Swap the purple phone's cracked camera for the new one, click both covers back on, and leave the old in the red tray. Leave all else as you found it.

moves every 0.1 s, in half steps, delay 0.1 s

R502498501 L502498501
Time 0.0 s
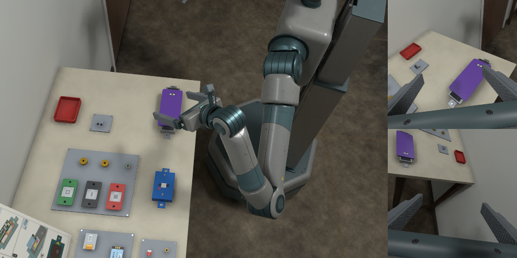C558 R490732544443562447418457538128e546747641 L497753432443558558574507567128e575783364

B500501504
B500504513
B499508527
B498512541
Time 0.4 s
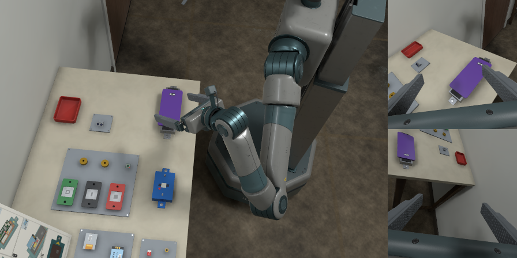C558 R489732541444562445417457536128e544747639 L499753429441558557573507568128e577783363

B497515553
B497518563
B497520570
B497521576
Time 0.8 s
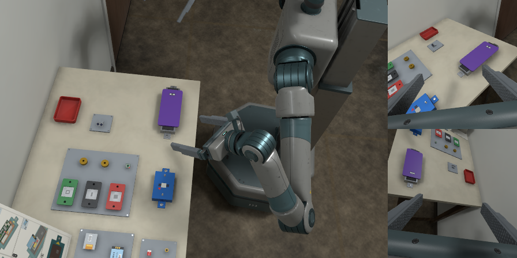C558 R485732512454562437412457523128e525747621 L512753403433558547561506579128e597784352

B496521578
B496522579
B496521575
B497520570
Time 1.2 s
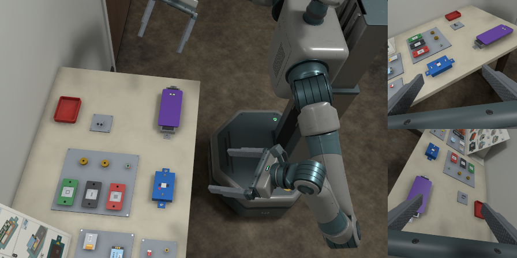C558 R486732472469562428410457502128e502747587 L538753372424558531542506591128e631784341

B497517562
B498515553
B498511541
B499507527
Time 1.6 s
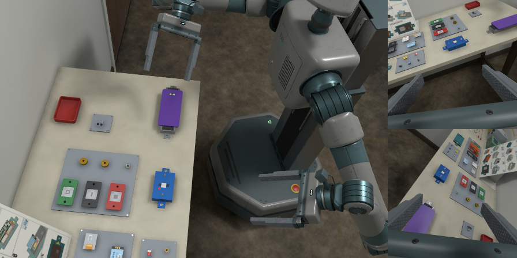C558 R494732440482562424411457486128e487747552 L563753351420558517525506597128e665783338

B500503513
hold
hold
hold
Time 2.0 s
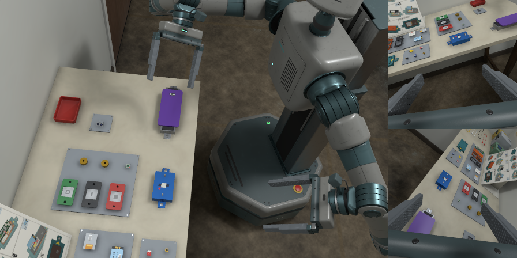C558 R495732437484562423411457484128e486747548 L566753349420558515522506597128e669783338

hold
R505514509500504494476 L502498501
R505534517498508488500
R507564531499512477500
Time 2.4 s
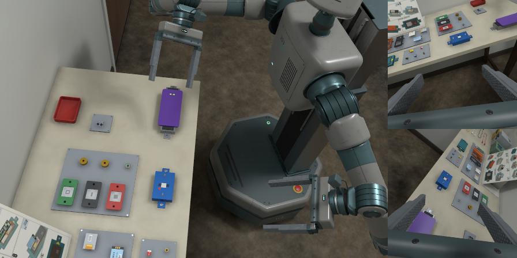C558 R496733437484563424410459485104e486747548 L566753349420558515522506597128e669783338

R510584541497516470500
R512600546497520463500
R513606548498522461500
R514606546498520461500
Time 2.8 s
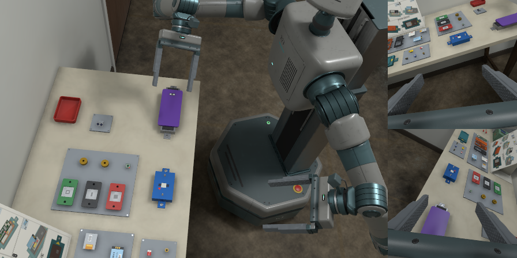C558 R497748443488564424403476495104e489759555 L566753349420558515522506597128e669783338

R513600544499520463500
R511582536499516471500
R509558529500512479500
R505532517500506487500
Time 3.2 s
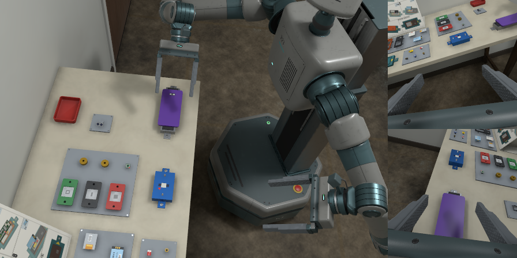C558 R499764450493565425400496506104e496773566 L566753349420558515522506597128e669783338

hold
hold
hold
hold
hold
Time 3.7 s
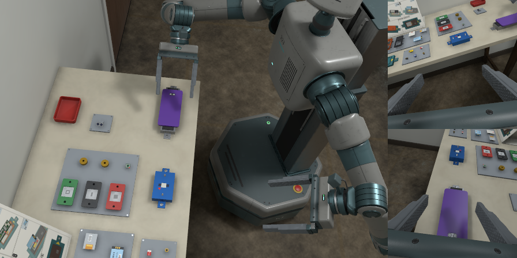C558 R499767452494566425400500508104e498776568 L566753349420558515522506597128e669783338

hold
R503496503
hold
hold
R501498504
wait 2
R498512499498500501488
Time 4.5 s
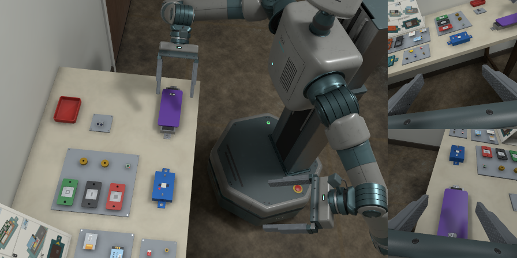C558 R500767452494566425400500508104e498776568 L566753349420558515522506597128e669783338

R494526495
R488546489
R483558486
R486558488
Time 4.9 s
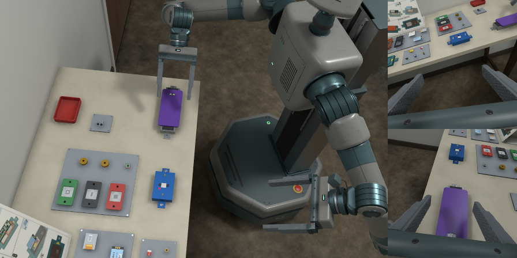C558 R499771451494565424400500508092e500779569 L566753349420558515522506597128e669783338

R489550493498500501500
R496534499
R501522502
R501512502
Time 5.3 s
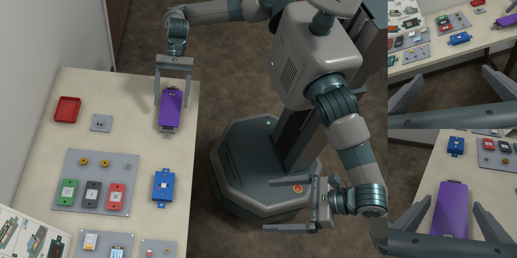C558 R496780449494565424400500507092e503785570 L566753349420558515522506597128e669783338

hold
hold
hold
R502498501500500500460
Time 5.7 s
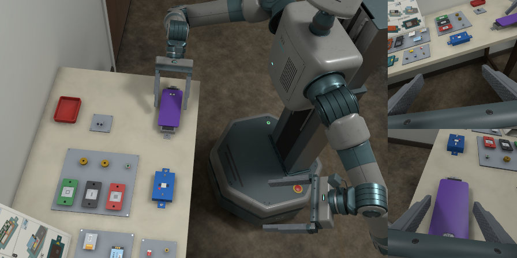C558 R496782449494565424400500508092e504786570 L566753349420558515522506597128e669783338

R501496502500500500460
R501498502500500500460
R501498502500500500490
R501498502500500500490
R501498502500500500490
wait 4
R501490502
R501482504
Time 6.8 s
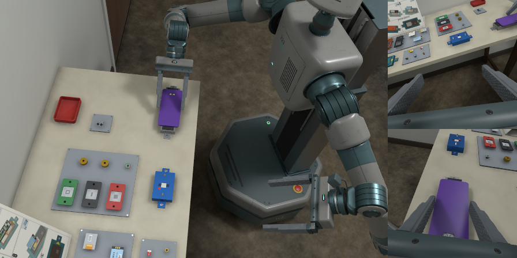C558 R496782449494565424400500508074e504786570 L566753349420558515522506597128e669783338

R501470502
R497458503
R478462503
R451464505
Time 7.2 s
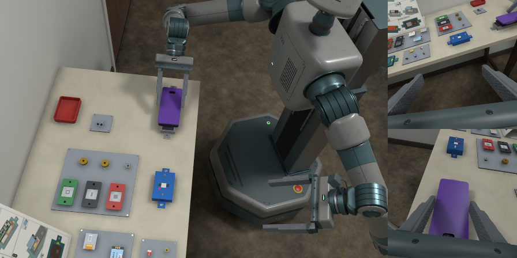C558 R496778449494565424400500508074e502784569 L566753349420558515522506597128e669783338

R418478506
R397494506
R387510507
R393520506499502502500
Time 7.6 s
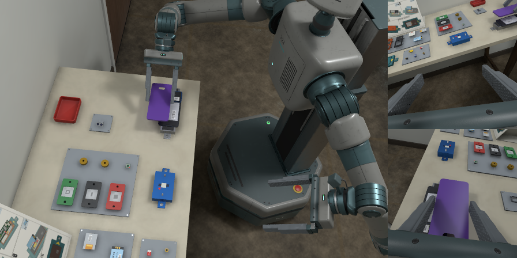C558 R485774449495565424400500507074e500780568 L566753349420558515522506597128e669783338

R420534506
R451546505
R480550504
R493546504
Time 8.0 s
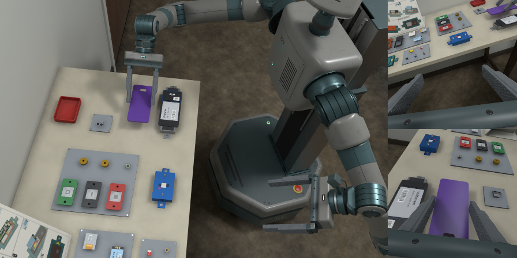C558 R469779450494565424400500507074e500780568 L566753349420558515522506597128e669783338

R501536502
R502526501
R502514501
hold
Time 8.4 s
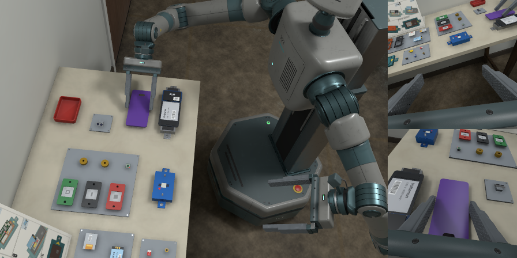C558 R468787450494565424400500508074e502784569 L566753349420558515522506597128e669783338

hold
R501500502500500500512
hold
hold
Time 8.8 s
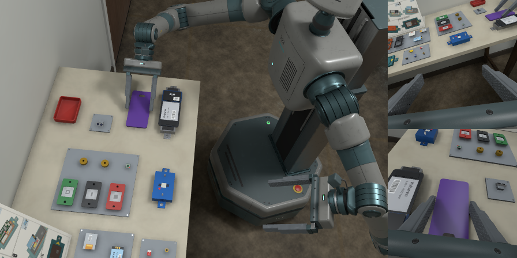C558 R468787450494565424400500508079e503784569 L566753349420558515522506597128e669783338

hold
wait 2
R501476504
R503452503500500500494
R516422510
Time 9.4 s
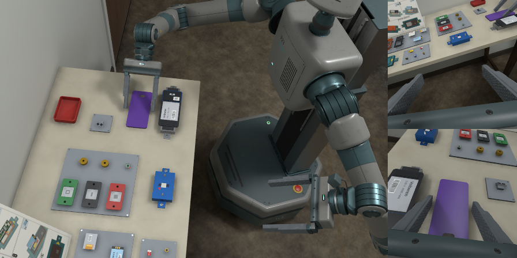C558 R468787450494565424400500508086e503784569 L566753349420558515522506597128e669783338

R537412518
R569434535
R599468549502500499500
R618498556
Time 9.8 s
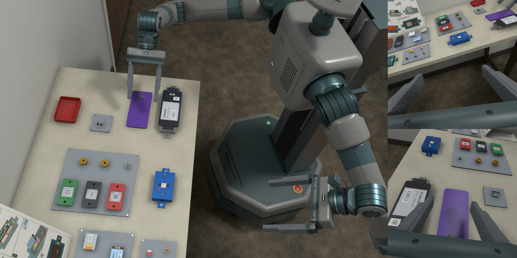C558 R473774452493565424400499508080e500778570 L566753349420558515522506597128e669783338

R620506557504498499500
R600508547
R574504536
R542504521
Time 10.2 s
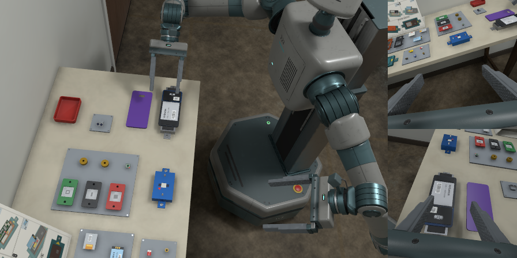C558 R492774461493566425400499508080e504778581 L566753349420558515522506597128e669783338

hold
hold
hold
hold
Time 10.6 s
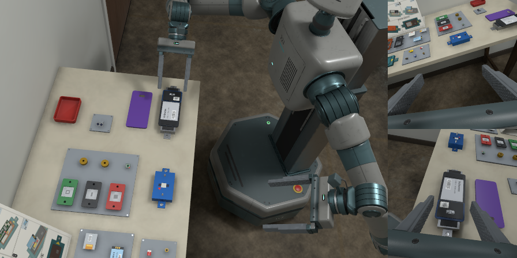C558 R497775464494566425400500508080e506779583 L566753349420558515522506597128e669783338

R503508495500500500490
R501520489
R500530487
R500532492
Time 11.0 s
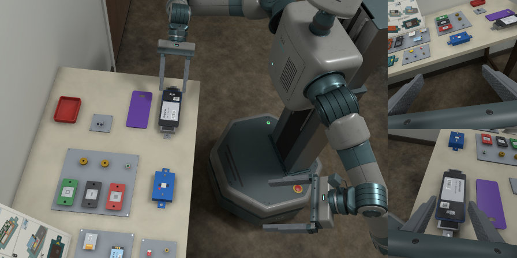C558 R497777462494566425400500508070e506781582 L566753349420558515522506597128e669783338

R501526498
R502518501
R501510502
hold
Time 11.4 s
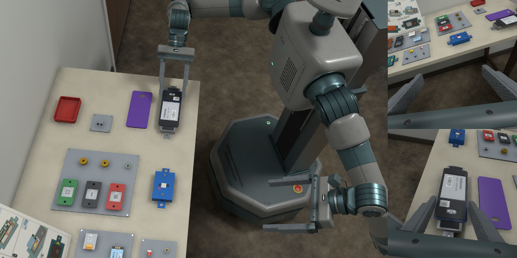C558 R497781461494566425400500508070e507783582 L566753349420558515522506597128e669783338

hold
hold
R502498501500500500460
R502498501500500500460
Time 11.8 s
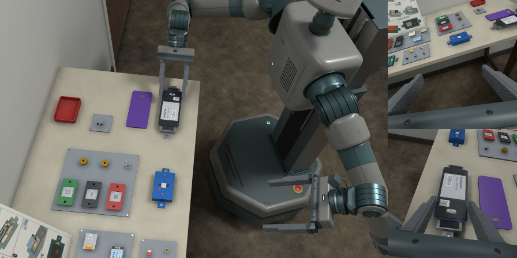C558 R497782461494566425400500508067e508783582 L566753349420558515522506597128e669783338

R501498502500500500490
R501498502500500500490
R501498502500500500490
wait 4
R502490501
R502482501
R503468503
R498460507
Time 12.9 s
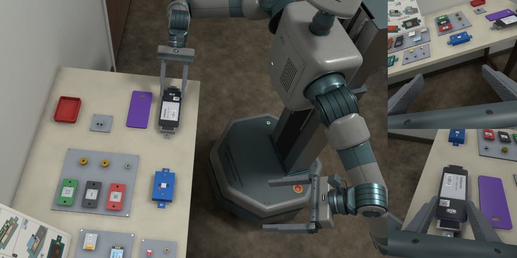C558 R497781461494567426400500508063e507783582 L566753349420558515522506597128e669783338

R474462518
R448468535
R420482552
R404498563
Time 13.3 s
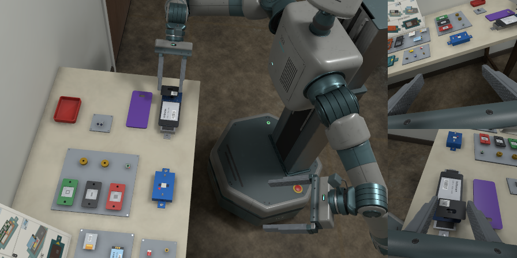C558 R494775464494567426400500508063e505778583 L566753349420558515522506597128e669783338

R397510565
R402518562
R425532548
R453546531
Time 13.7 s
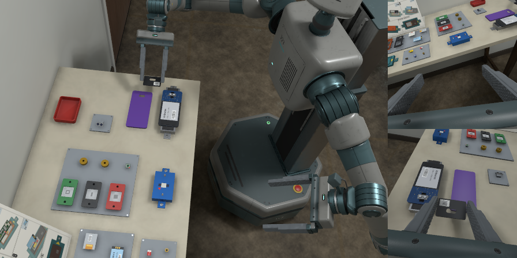C558 R477776474495566425400500507063e508776590 L566753349420558515522506597128e669783338

R479552515
R492550507
R501540502
R501528502
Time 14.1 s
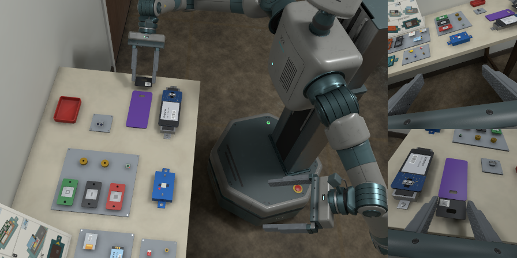C558 R470784478494566426400500508063e512779593 L566753349420558515522506597128e669783338

R502514501
hold
hold
R502498501498500501512
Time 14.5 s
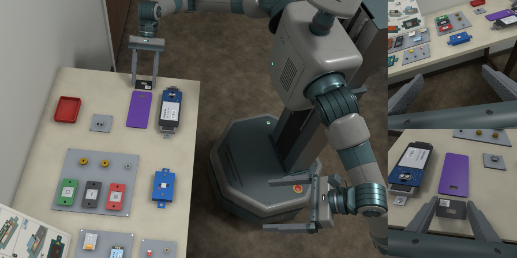C558 R470788478494567426400500508063e513781593 L566753349420558515522506597128e669783338

hold
hold
R501498502500500500500
hold
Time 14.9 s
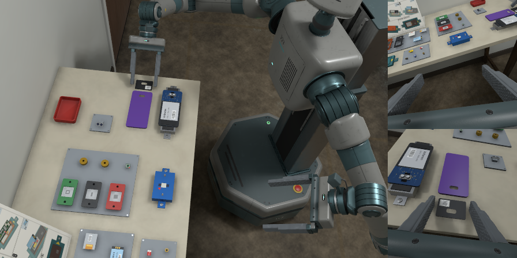C558 R470788478494566425400500508075e513781593 L566753349420558515522506597128e669783338

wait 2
R502478501e493498492
R504456501500500500468
R513426496
R528412489
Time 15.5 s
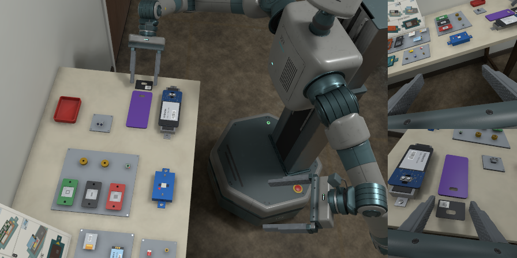C558 R471785478494566425400500508073e512781593 L566753349420558515522506597128e669783338

R561432473
R590464460
R613494451
R613504451
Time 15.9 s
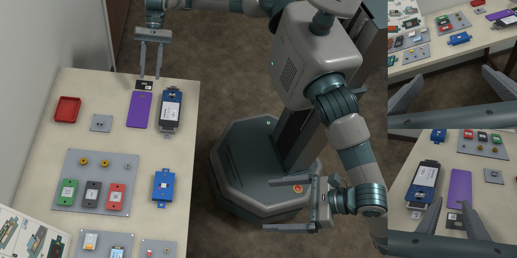C558 R479774474494566426400500508043e508776590 L566753349420558515522506597128e669783338

R594506459
R568504471
R539502484
R519500494
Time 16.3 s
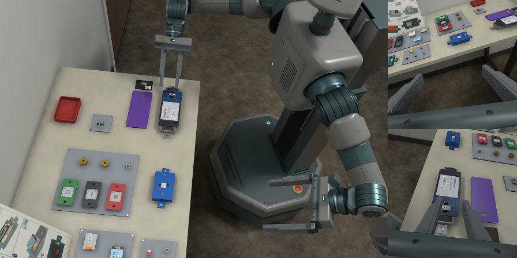C558 R495774466493566426400499508043e507778585 L566753349420558515522506597128e669783338

hold
hold
hold
R501508496500500500492
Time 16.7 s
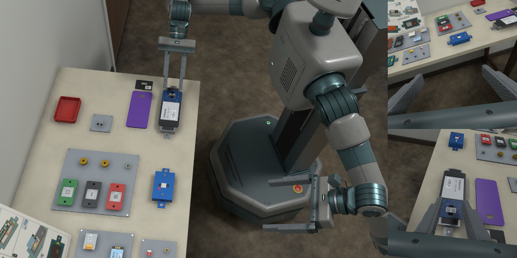C558 R498775465494566425400500508043e506779584 L566753349420558515522506597128e669783338

R500520492
R501530489
R500532492
R501526496
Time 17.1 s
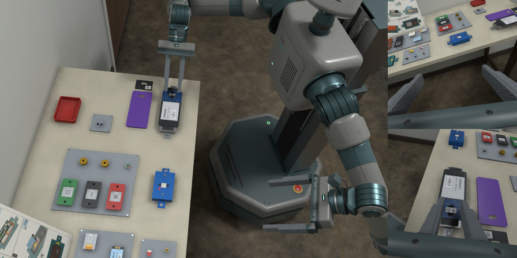C558 R498778464494566425400500508035e507781584 L566753349420558515522506597128e669783338

R502520499
hold
hold
hold
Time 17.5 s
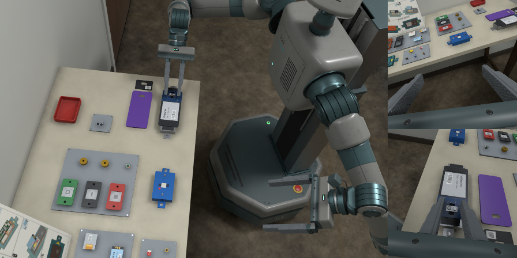C558 R498782463494566426400500508035e509783584 L566753349420558515522506597128e669783338

R501498502500500500465
hold
hold
hold
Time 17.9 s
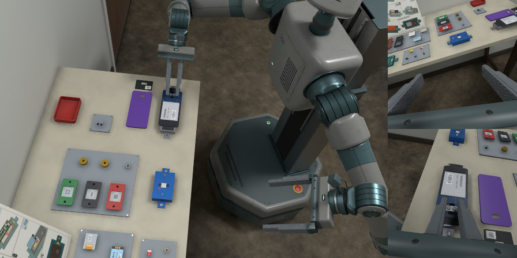C558 R497782463494567426400500508024e509783584 L566753349420558515522506597128e669783338

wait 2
R501482502
R496466501
R472450496500504500500
R443450490500510500500
R407464483500518500500
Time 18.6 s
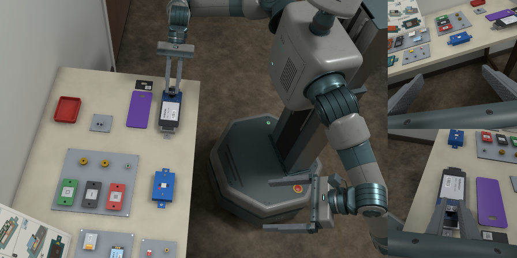C558 R496777463494567426400500508024e506781582 L566753349420558515522506597128e669783338

R382484478500524500500
R369498475500526500500
R365502476499528502500
R365502476499528502500
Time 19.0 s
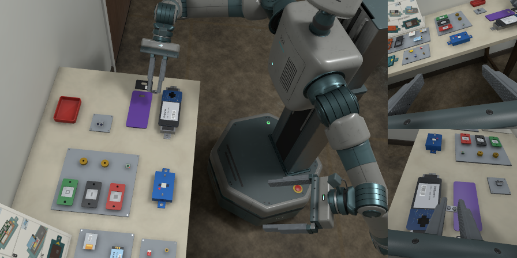C558 R478773459486567427402501520024e501777576 L566753349420558515522506597128e669783338

R363502475499528502500
R363502475501528502500
R363504475501528502500
R363502477501530502500
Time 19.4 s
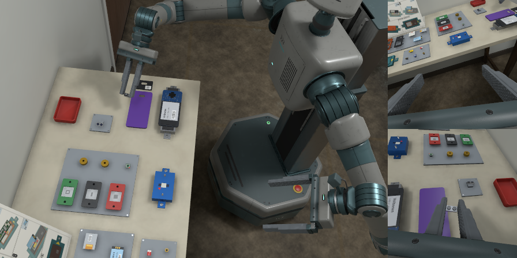C558 R455774454475567430406501534024e498775567 L566753349420558515522506597128e669783338

R365504476499528502500
R363502477499528502500
R363502477499528502500
R366502478501528502500
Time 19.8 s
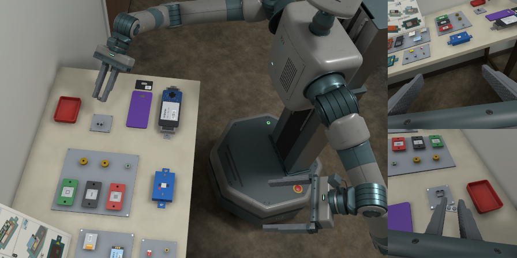C558 R431775449464567435413501549024e493772557 L566753349420558515522506597128e669783338

R375502480501526502500
R399502483501522502500
R426500489499518502500
R459498496
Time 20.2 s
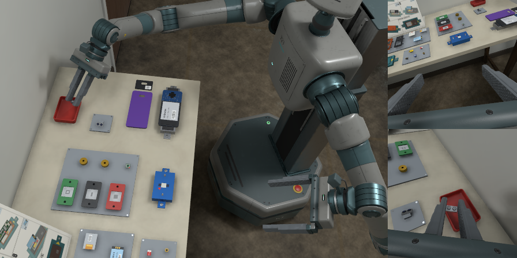C558 R410775445455567441421501561024e490766544 L566753349420558515522506597128e669783338

hold
R496498501
hold
hold
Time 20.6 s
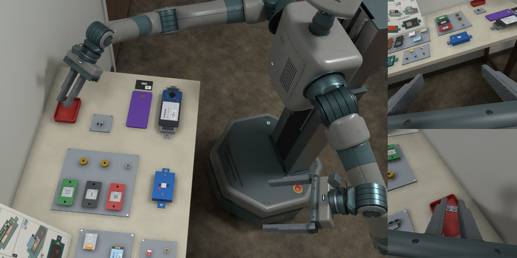C558 R404775445452566443424500565024e489765541 L566753349420558515522506597128e669783338

hold
hold
R501514504
R501530504
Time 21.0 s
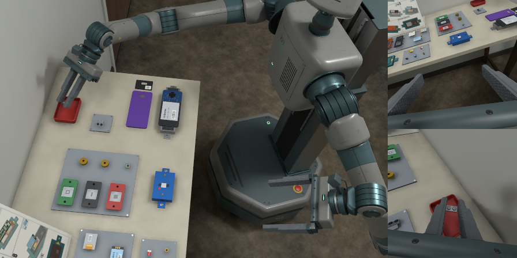C558 R404776444452566443424500565024e489765541 L566753349420558515522506597128e669783338

R499546504
R501548502
R501540502
R502526501
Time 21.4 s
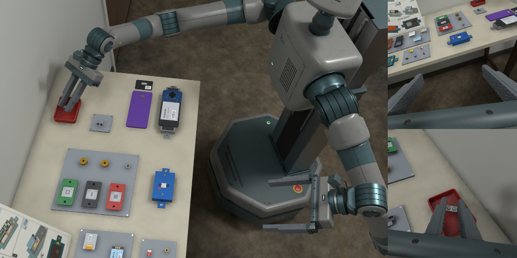C558 R404783444452566443424500565024e490768542 L566753349420558515522506597128e669783338

R501514504
hold
hold
R501498502500500500510
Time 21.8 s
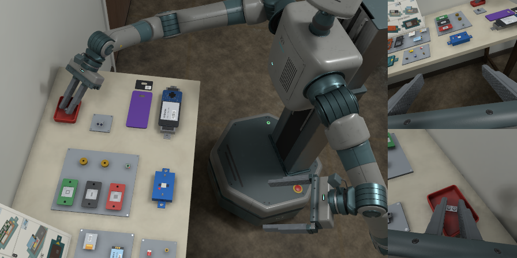C558 R404786445452566443424500565024e491770542 L566753349420558515522506597128e669783338

R502496501500500500507
R502496501
hold
hold
hold
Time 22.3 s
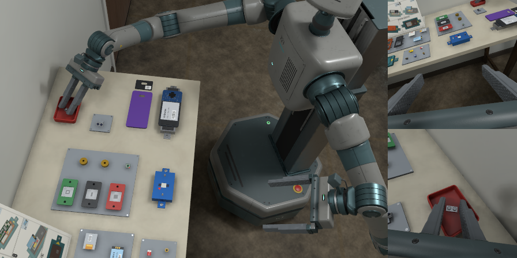C558 R404786445452566443424500565031e491770542 L566753349420558515522506597128e669783338

R501478502
R502458501500500500514
R510430497504496499500
R522424491509490495500e484448476
R539442484516482491500
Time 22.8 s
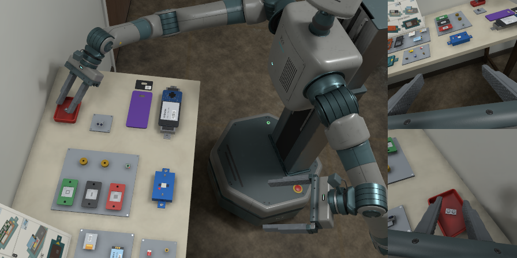C558 R404781444452567443423500564045e490767541 L566753349420558515522506597128e669783338

R554474477523474487500
R561500475526470484500
R563506474528468483500
R565506474528468483500
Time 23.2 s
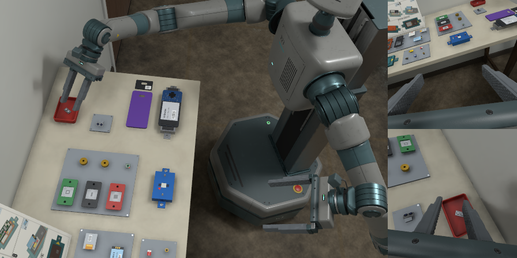C558 R412774441464576446416498554045e487758536 L566753349420558515522506597128e669783338

R565506474529468485500
R565506474527468485500
R564506476526468484500
R563506479526468484500
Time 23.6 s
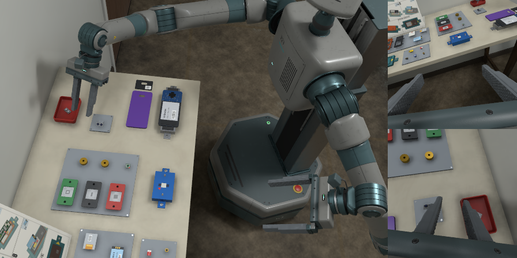C558 R423776436481587454407499536045e486750526 L566753349420558515522506597128e669783338

R559504480527470485500
R549502483522476489500
R536500489516482491500
R520498498
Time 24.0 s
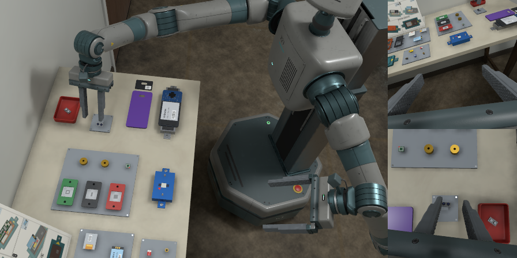C558 R433777432496594466402503519045e487742515 L566753349420558515522506597128e669783338

hold
R505498503
R502498501500500500500
hold
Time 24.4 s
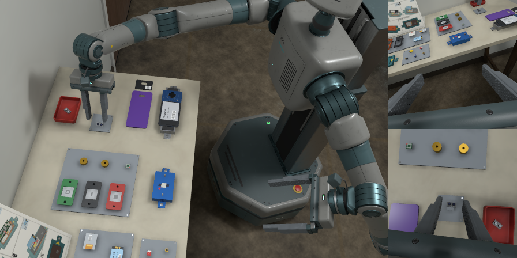C558 R435777431500595470401505515045e488741513 L566753349420558515522506597128e669783338

hold
R502514501499500504492
R502528501498498507500
R502542501499498509500
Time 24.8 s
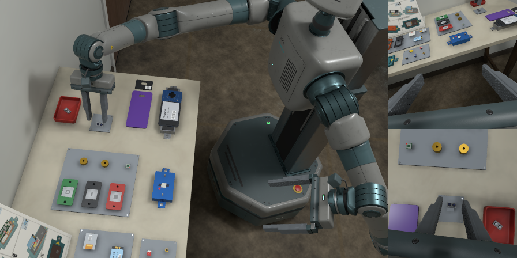C558 R435778431499595470401504515036e488741513 L566753349420558515522506597128e669783338

R502544499
R501536498499500504500
R503526495
hold
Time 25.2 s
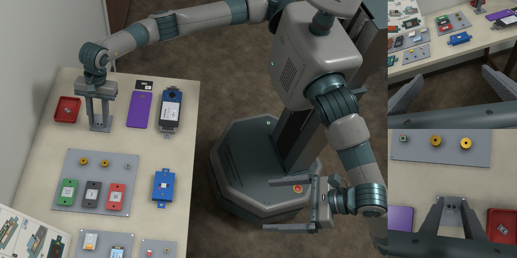C558 R435785430496595469401500514037e488747515 L566753349420558515522506597128e669783338

hold
hold
hold
R501498504500500500463
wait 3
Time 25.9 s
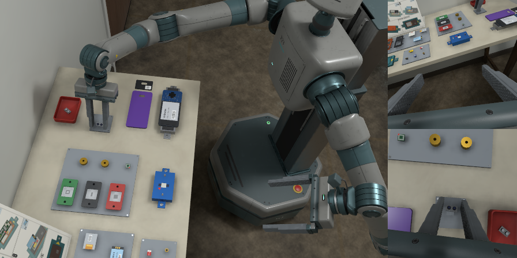C558 R435787430495595469401500515037e488748515 L566753349420558515522506597128e669783338

hold
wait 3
R501484502
R502468501
R510440505496498501500
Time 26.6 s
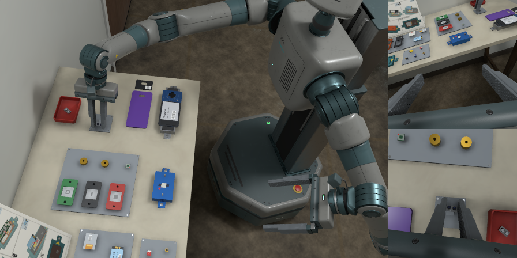C558 R435786430495595469401500515024e488748515 L566753349420558515522506597128e669783338

R522424512492498500500e495486516
R546438526485498500500e494522554
R568466538480498502500e495558587
R587492551473498502500
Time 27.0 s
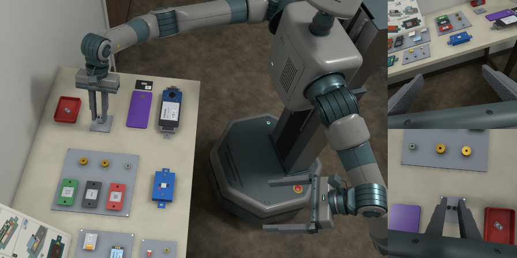C558 R438775431495594466401500514024e487746518 L566753349420558515522506597128e669783338

R599500556469496501500
R608502559465496500500
R612502560465496502500
R612502560465496502500
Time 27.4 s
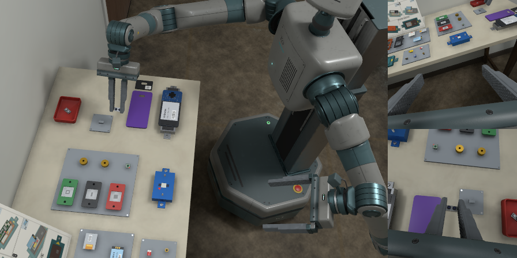C558 R453775440493586450401499513024e488761539 L566753349420558515522506597128e669783338

R612502560465496502500e550592610
R612502560465496500500e559592605
R612502560465496502500
R611502560465494502500
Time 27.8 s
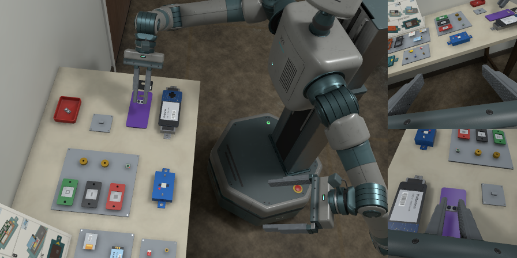C558 R472775450492574433401499511024e496776559 L566753349420558515522506597128e669783338

R611502560467494502500
R601504555469494501500
R583508546475496501500
R556518531482498501500
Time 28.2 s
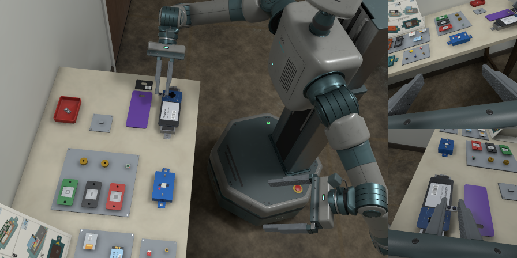C558 R492776461493558419400500509024e512791581 L566753349420558515522506597128e669784338

R531526518
R512526507
hold
hold
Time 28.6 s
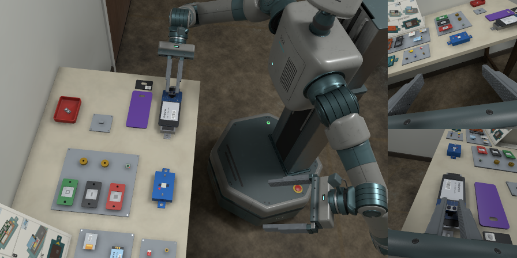C558 R497779464493553416400500508024e518795586 L566753349420558515522506597128e669783338

hold
hold
R503502503
R503506503
R501508504
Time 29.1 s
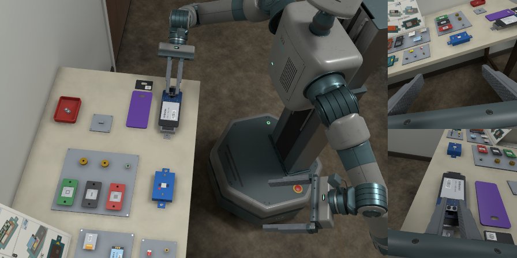C558 R497780464493553416400500508024e519796586 L566753349420558515522506597128e669783338

R501506502
hold
hold
hold
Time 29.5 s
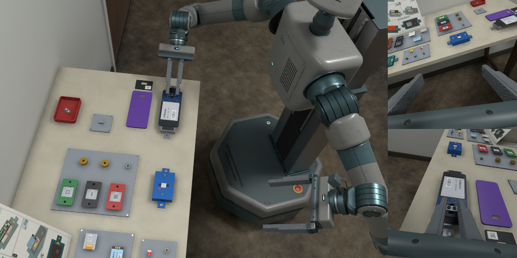C558 R497781464493553416400500508024e519797586 L566753349420558515522506597128e669783338

R501498502500500500510
hold
hold
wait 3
R502482501
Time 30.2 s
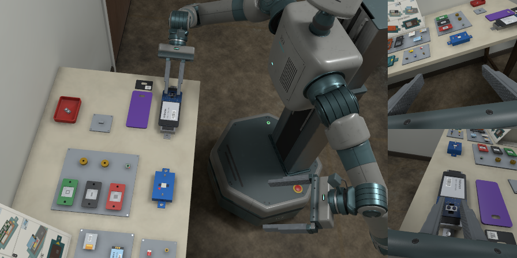C558 R497781464493553416400500508034e519797586 L566753349420558515522506597128e669783338

R497466505500500500540
R478454517504500501540
R451458532508500500539
R425476548513500500500
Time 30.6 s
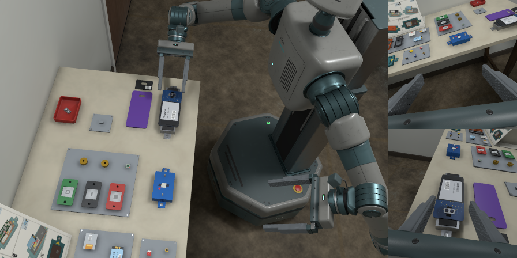C558 R495776465493554416400500508086e517794585 L566753349420558515522506597128e669783338

R407496560516498499500
R402510563518498499500
R406514560518500497500
R427514548514500498500
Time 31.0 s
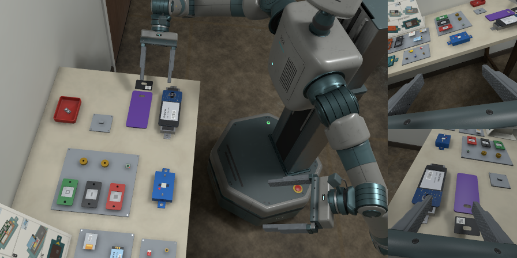C558 R480776474494562422400500507087e512785589 L566753349420558515522506597128e669783338

R448508535510500499500
R471504521
hold
hold
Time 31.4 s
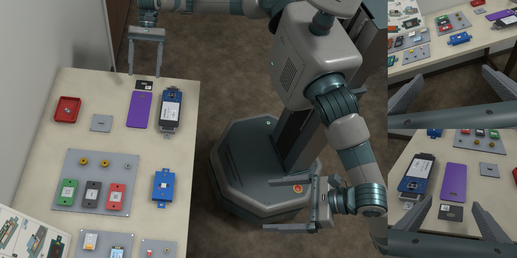C558 R471777480495566425400501507087e510781589 L566753349420558515522506597128e669783338

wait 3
R502498499
hold
hold
R501516498501500502492
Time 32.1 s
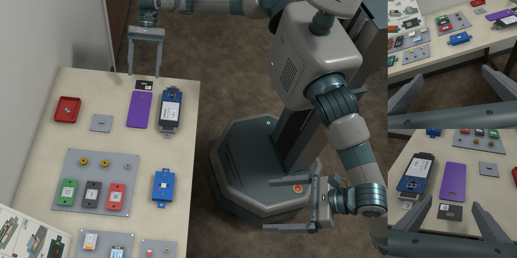C558 R471777480495567426400500507087e510781589 L566753349420558515522506597128e669783338

R502532493
R501548489
R501550489
R500542494
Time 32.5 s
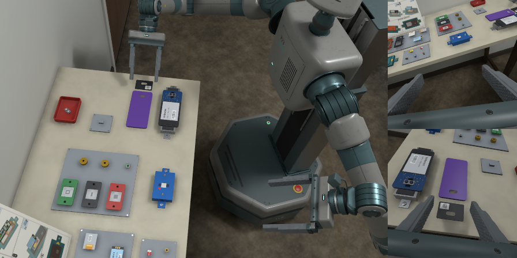C558 R471783478494567426400500507079e512783589 L566753349420558515522506597128e669783338

R501530498
hold
hold
hold
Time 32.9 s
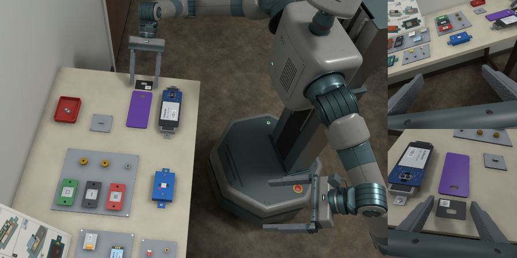C558 R471788477494567426400500507079e513786589 L566753349420558515522506597128e669783338

R501500502500500500460
R501500502500500500460
R501500502500502500460
R501500502500502500490
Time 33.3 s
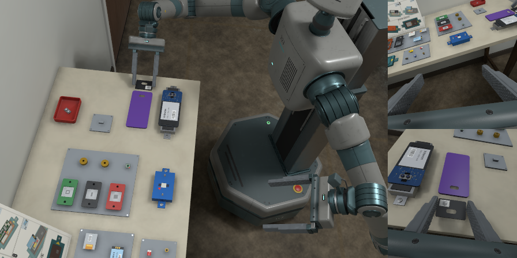C558 R471788477495567426400500507063e513786589 L566753349420558515522506597128e669783338

R501500502500500500490
R502500501500500500490
hold
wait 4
R502482501
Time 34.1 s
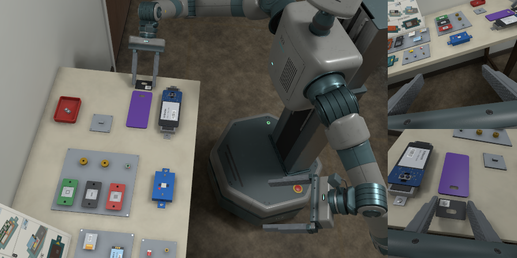C558 R471788477494567426400500508063e514786589 L566753349420558515522506597128e669783338

R502460501
R508426498e472470484
R522410489
R551430470
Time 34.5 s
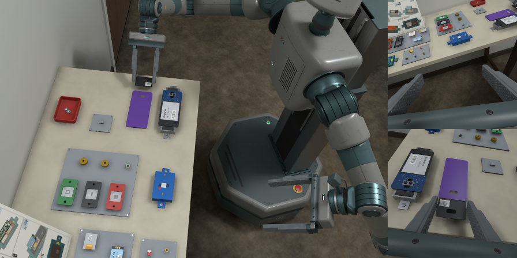C558 R471781477494567426400500508063e512784588 L566753349420558515522506597128e669783338

R583464451
R605494439
R610506435
R598514443
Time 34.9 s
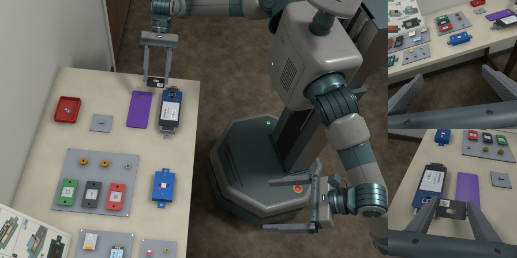C558 R485774469493567426400499508063e507781584 L566753349420558515522506597128e669783338

R578518455
R549526475
R524528489
R508522498
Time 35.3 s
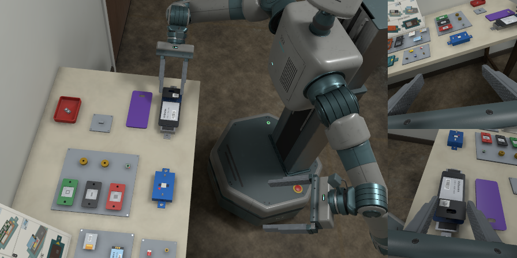C558 R497778461494567426400500508063e507785577 L566753349420558515522506597128e669783338

R502512501
hold
hold
hold
hold
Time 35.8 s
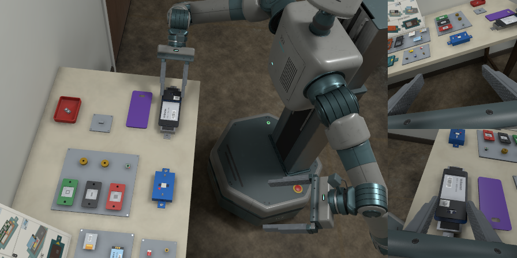C558 R497780461494567426400500508063e508788578 L566753349420558515522506597128e669783338

hold
hold
R499496504
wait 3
R502502501
R502506501
R502508501
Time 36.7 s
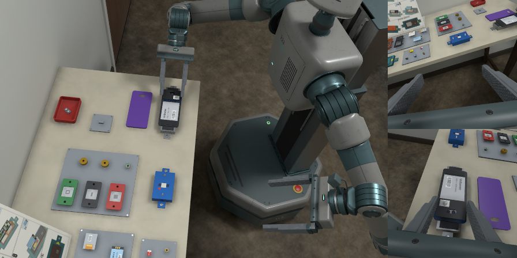C558 R497780461494567426400500508063e508787578 L566753349420558515522506597128e669783338

R502506501
hold
hold
R501500502
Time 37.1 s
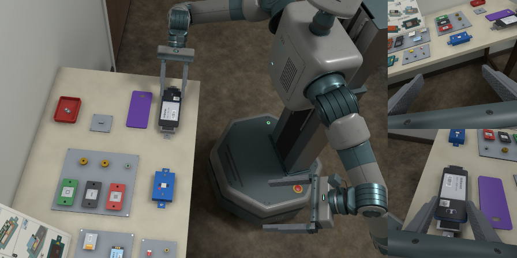C558 R497781461494567426400500508063e509788578 L566753349420558515522506597128e669783338

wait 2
R501504502
R501506502
R501510502
R501514504
R501516504
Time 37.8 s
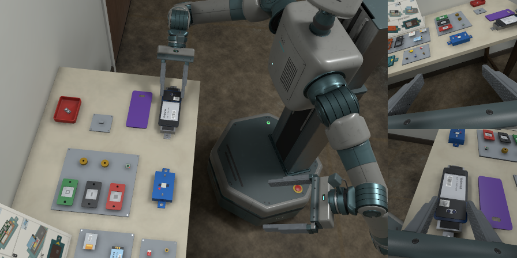C558 R497782461494566425400500508063e509789578 L566753349420558515522506597128e669783338

R501520504
hold
hold
R502512501
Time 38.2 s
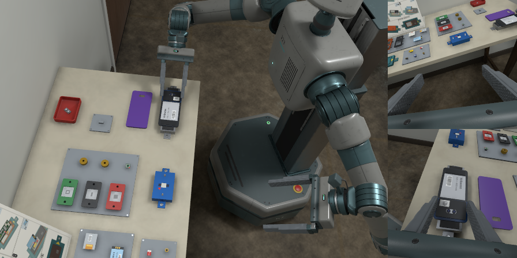C558 R497782461494565424400500508063e510789579 L566753349420558515522506597128e669783338

R502506501
R502500501
R502496501
hold
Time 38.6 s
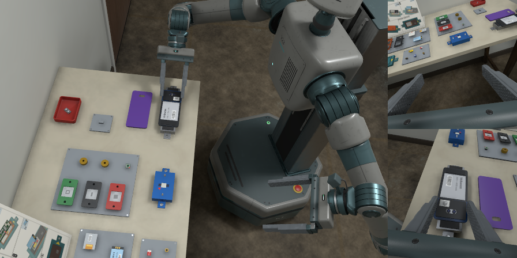C558 R497782461494566425400500508063e509789579 L566753349420558515522506597128e669783338

hold
R502494501
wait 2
R502496501
R502496501498500501510
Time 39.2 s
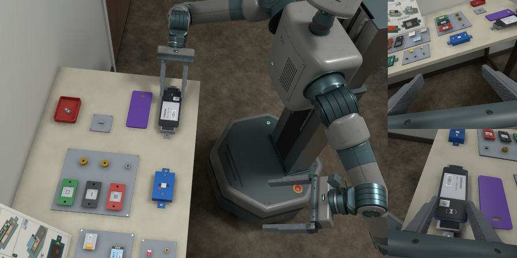C558 R497782461494567426400500508063e509788578 L566753349420558515522506597128e669783338

R502498501498500501509
hold
hold
hold
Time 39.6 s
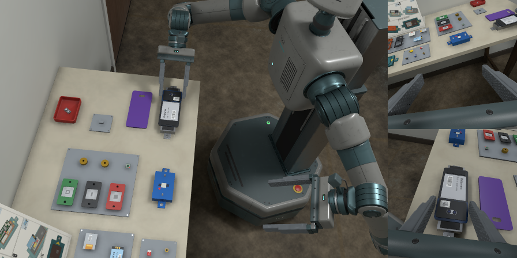C558 R498782461494566426400500508072e509788578 L566753349420558515522506597128e669783338

hold
hold
R501482504
R496464501500500500526
R475452493
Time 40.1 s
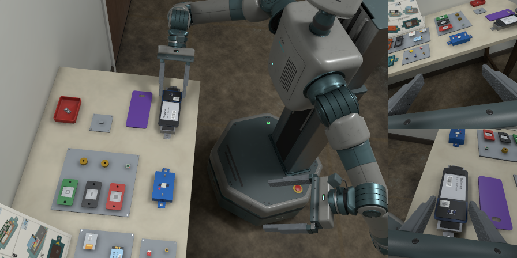C558 R497781461494566426400500508075e509788578 L566753349420558515522506597128e669783338

R447456483
R419478475498500501500
R401498470
R396510467
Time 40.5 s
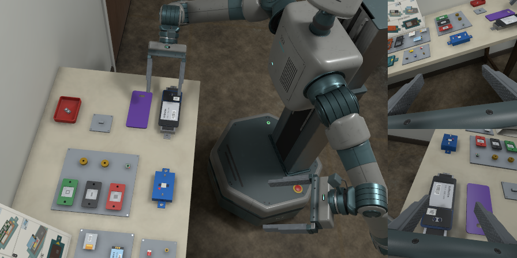C558 R488774458494566425400500507098e504783574 L566753349420558515522506597128e669783338

R398512468496502501500
R419510475
R440508483
R468504491
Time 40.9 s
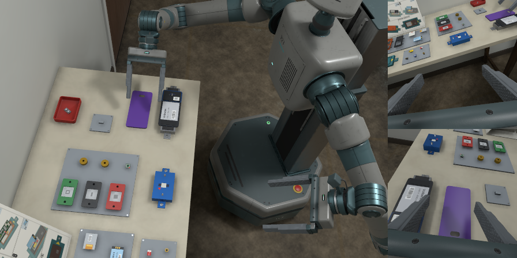C558 R471777452494565424400500508098e501783568 L566753349420558515522506597128e669783338

hold
hold
hold
hold
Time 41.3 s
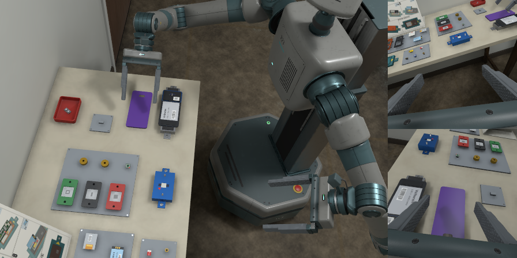C558 R469777451494565424400500508098e500782566 L566753349420558515522506597128e669783338

R499514498500500500492
R500530494e510524493
R500546492
R500548494
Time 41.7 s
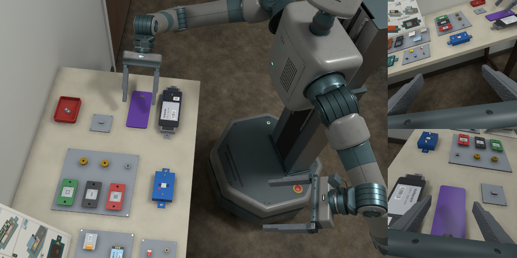C558 R468780451494565424400500508090e501784566 L566753349420558515522506597128e669783338

R501538496
R502528499
hold
hold
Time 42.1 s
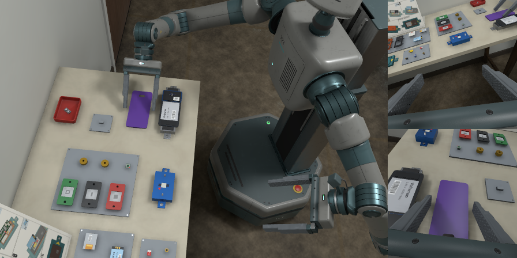C558 R468787450494565424400500508090e504788565 L566753349420558515522506597128e669783338

hold
R501500502500500500460
R502500501500500500460
R502498501498500501460
hold
R501498502500500500460
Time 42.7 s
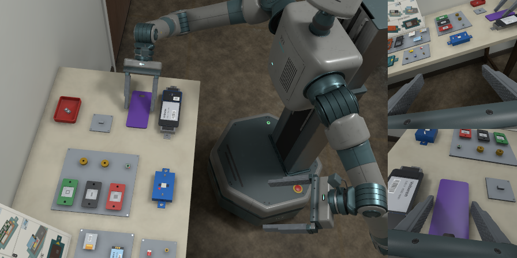C558 R468788450494565424400500508074e504789565 L566753349420558515522506597128e669783338

R501498502500500500490
R501498502500500500490
R501498502500500500490
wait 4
R503482503
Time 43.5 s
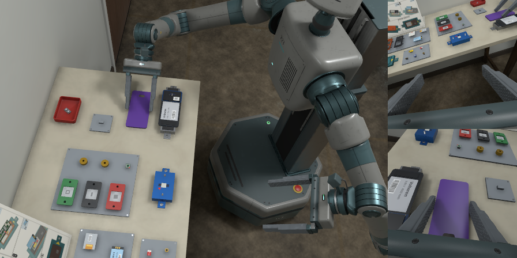C558 R468788450494565424400500508074e504789565 L566753349420558515522506597128e669783338

R503462503
R507432502
R519416500
R554430498
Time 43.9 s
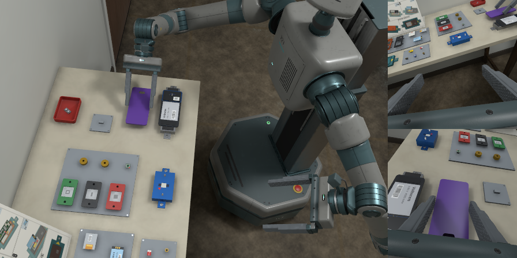C558 R469779450494565424400500508074e501784564 L566753349420558515522506597128e669783338

R588462500
R613492499
R619508499
R604514497
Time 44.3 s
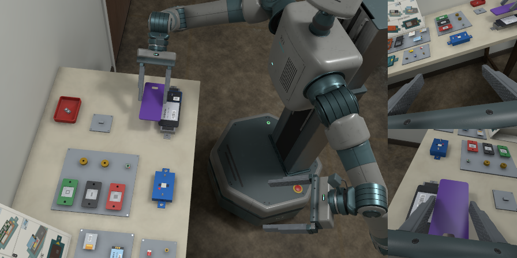C558 R483774449493565424400499509074e500783565 L566753349420558515522506597128e669783338

R581520498
R548526500
R523528501
R507522502e514522498
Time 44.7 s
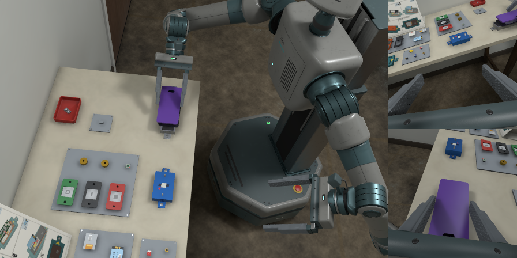C558 R496778449493565424400500508074e503787565 L566753349420558515522506597128e669783338

R503510503e508514498
hold
hold
hold
R501500502500498500500
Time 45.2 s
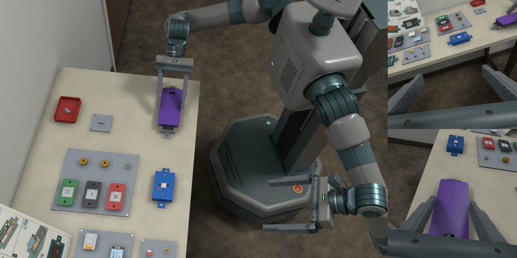C558 R496780449494565424400500508074e505790565 L566753349420558515522506597128e669783338

R501504502
R501506502
R501506502
hold
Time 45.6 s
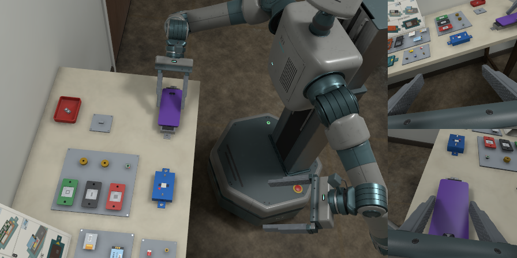C558 R496781449495565424400500507074e505790566 L566753349420558515522506597128e669783338

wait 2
R501504502
R501508504
R501512504
R501518504
R501520504
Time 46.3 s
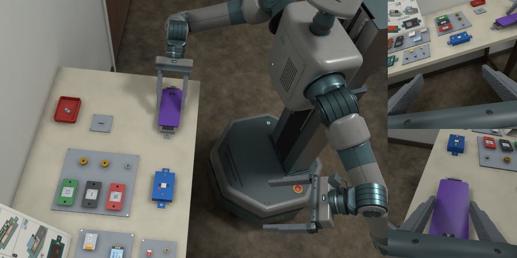C558 R496782449494564424400500507074e506791566 L566753349420558515522506597128e669783338

R501524504
hold
hold
R501518504
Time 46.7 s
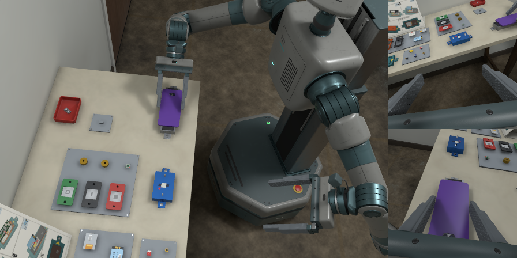C558 R496782449494563423400500507074e507792567 L566753349420558515522506597128e669783338

R501514504
R501508502
R501504502
R501498502
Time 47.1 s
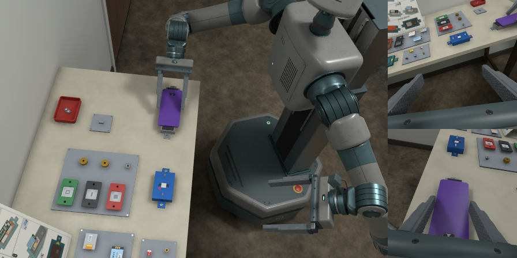C558 R496782449494564423400500507074e506792567 L566753349420558515522506597128e669783338

R501494502
hold
hold
hold
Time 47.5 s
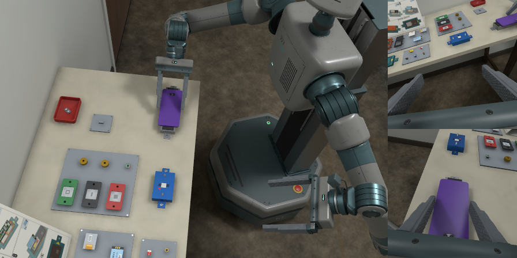C558 R496782449494565425400500507074e505791566 L566753349420558515522506597128e669783338

hold
R501496504498500501516
hold
hold
hold
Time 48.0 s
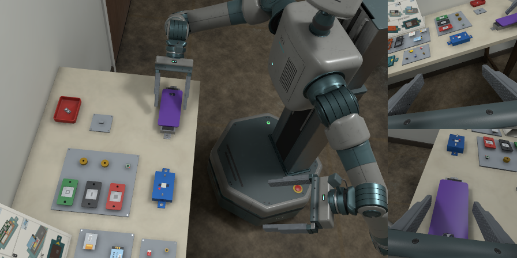C558 R496781449494565424400499507090e505791566 L566753349420558515522506597128e669783338

hold
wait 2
R501484502
R501464504500500500538
R503436516
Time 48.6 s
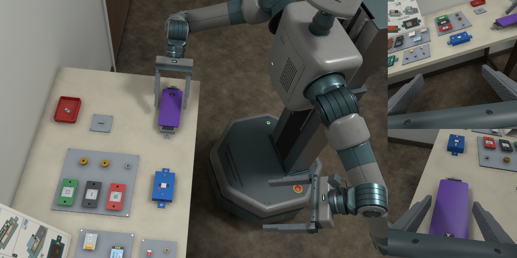C558 R496781449494565424400500507090e505791566 L566753349420558515522506597128e669783338

R503418530
R505410549
R505414557
R505432551
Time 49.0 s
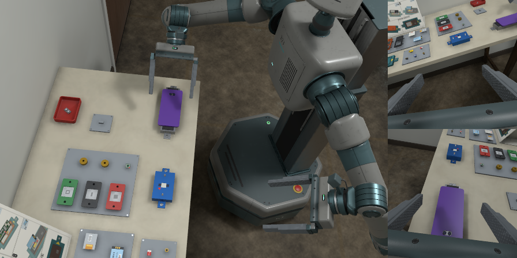C558 R497767454494565424400500507128e501782567 L566753349420558515522506597128e669783338

R505450538
R503472522
R503488510
hold
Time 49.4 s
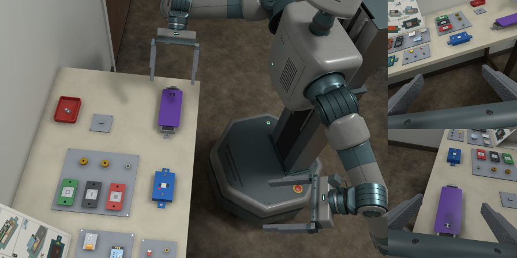C558 R497759460494565424400500507128e499775571 L566753349420558515522506597128e669783338

hold
hold
hold
hold
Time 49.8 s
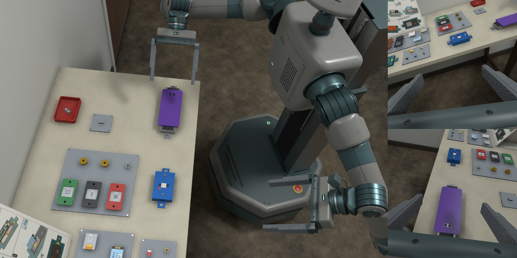C558 R497759460494565424400500507128e499775571 L566753349420558515522506597128e669783338

hold
hold
hold
hold
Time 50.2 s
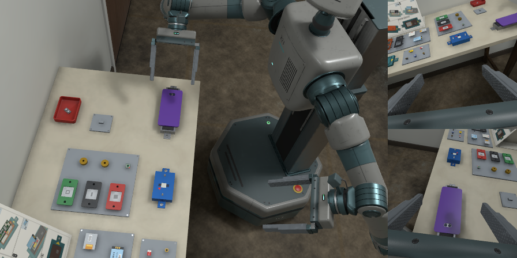C558 R497759460494565424400500507128e499775571 L566753349420558515522506597128e669783338

done
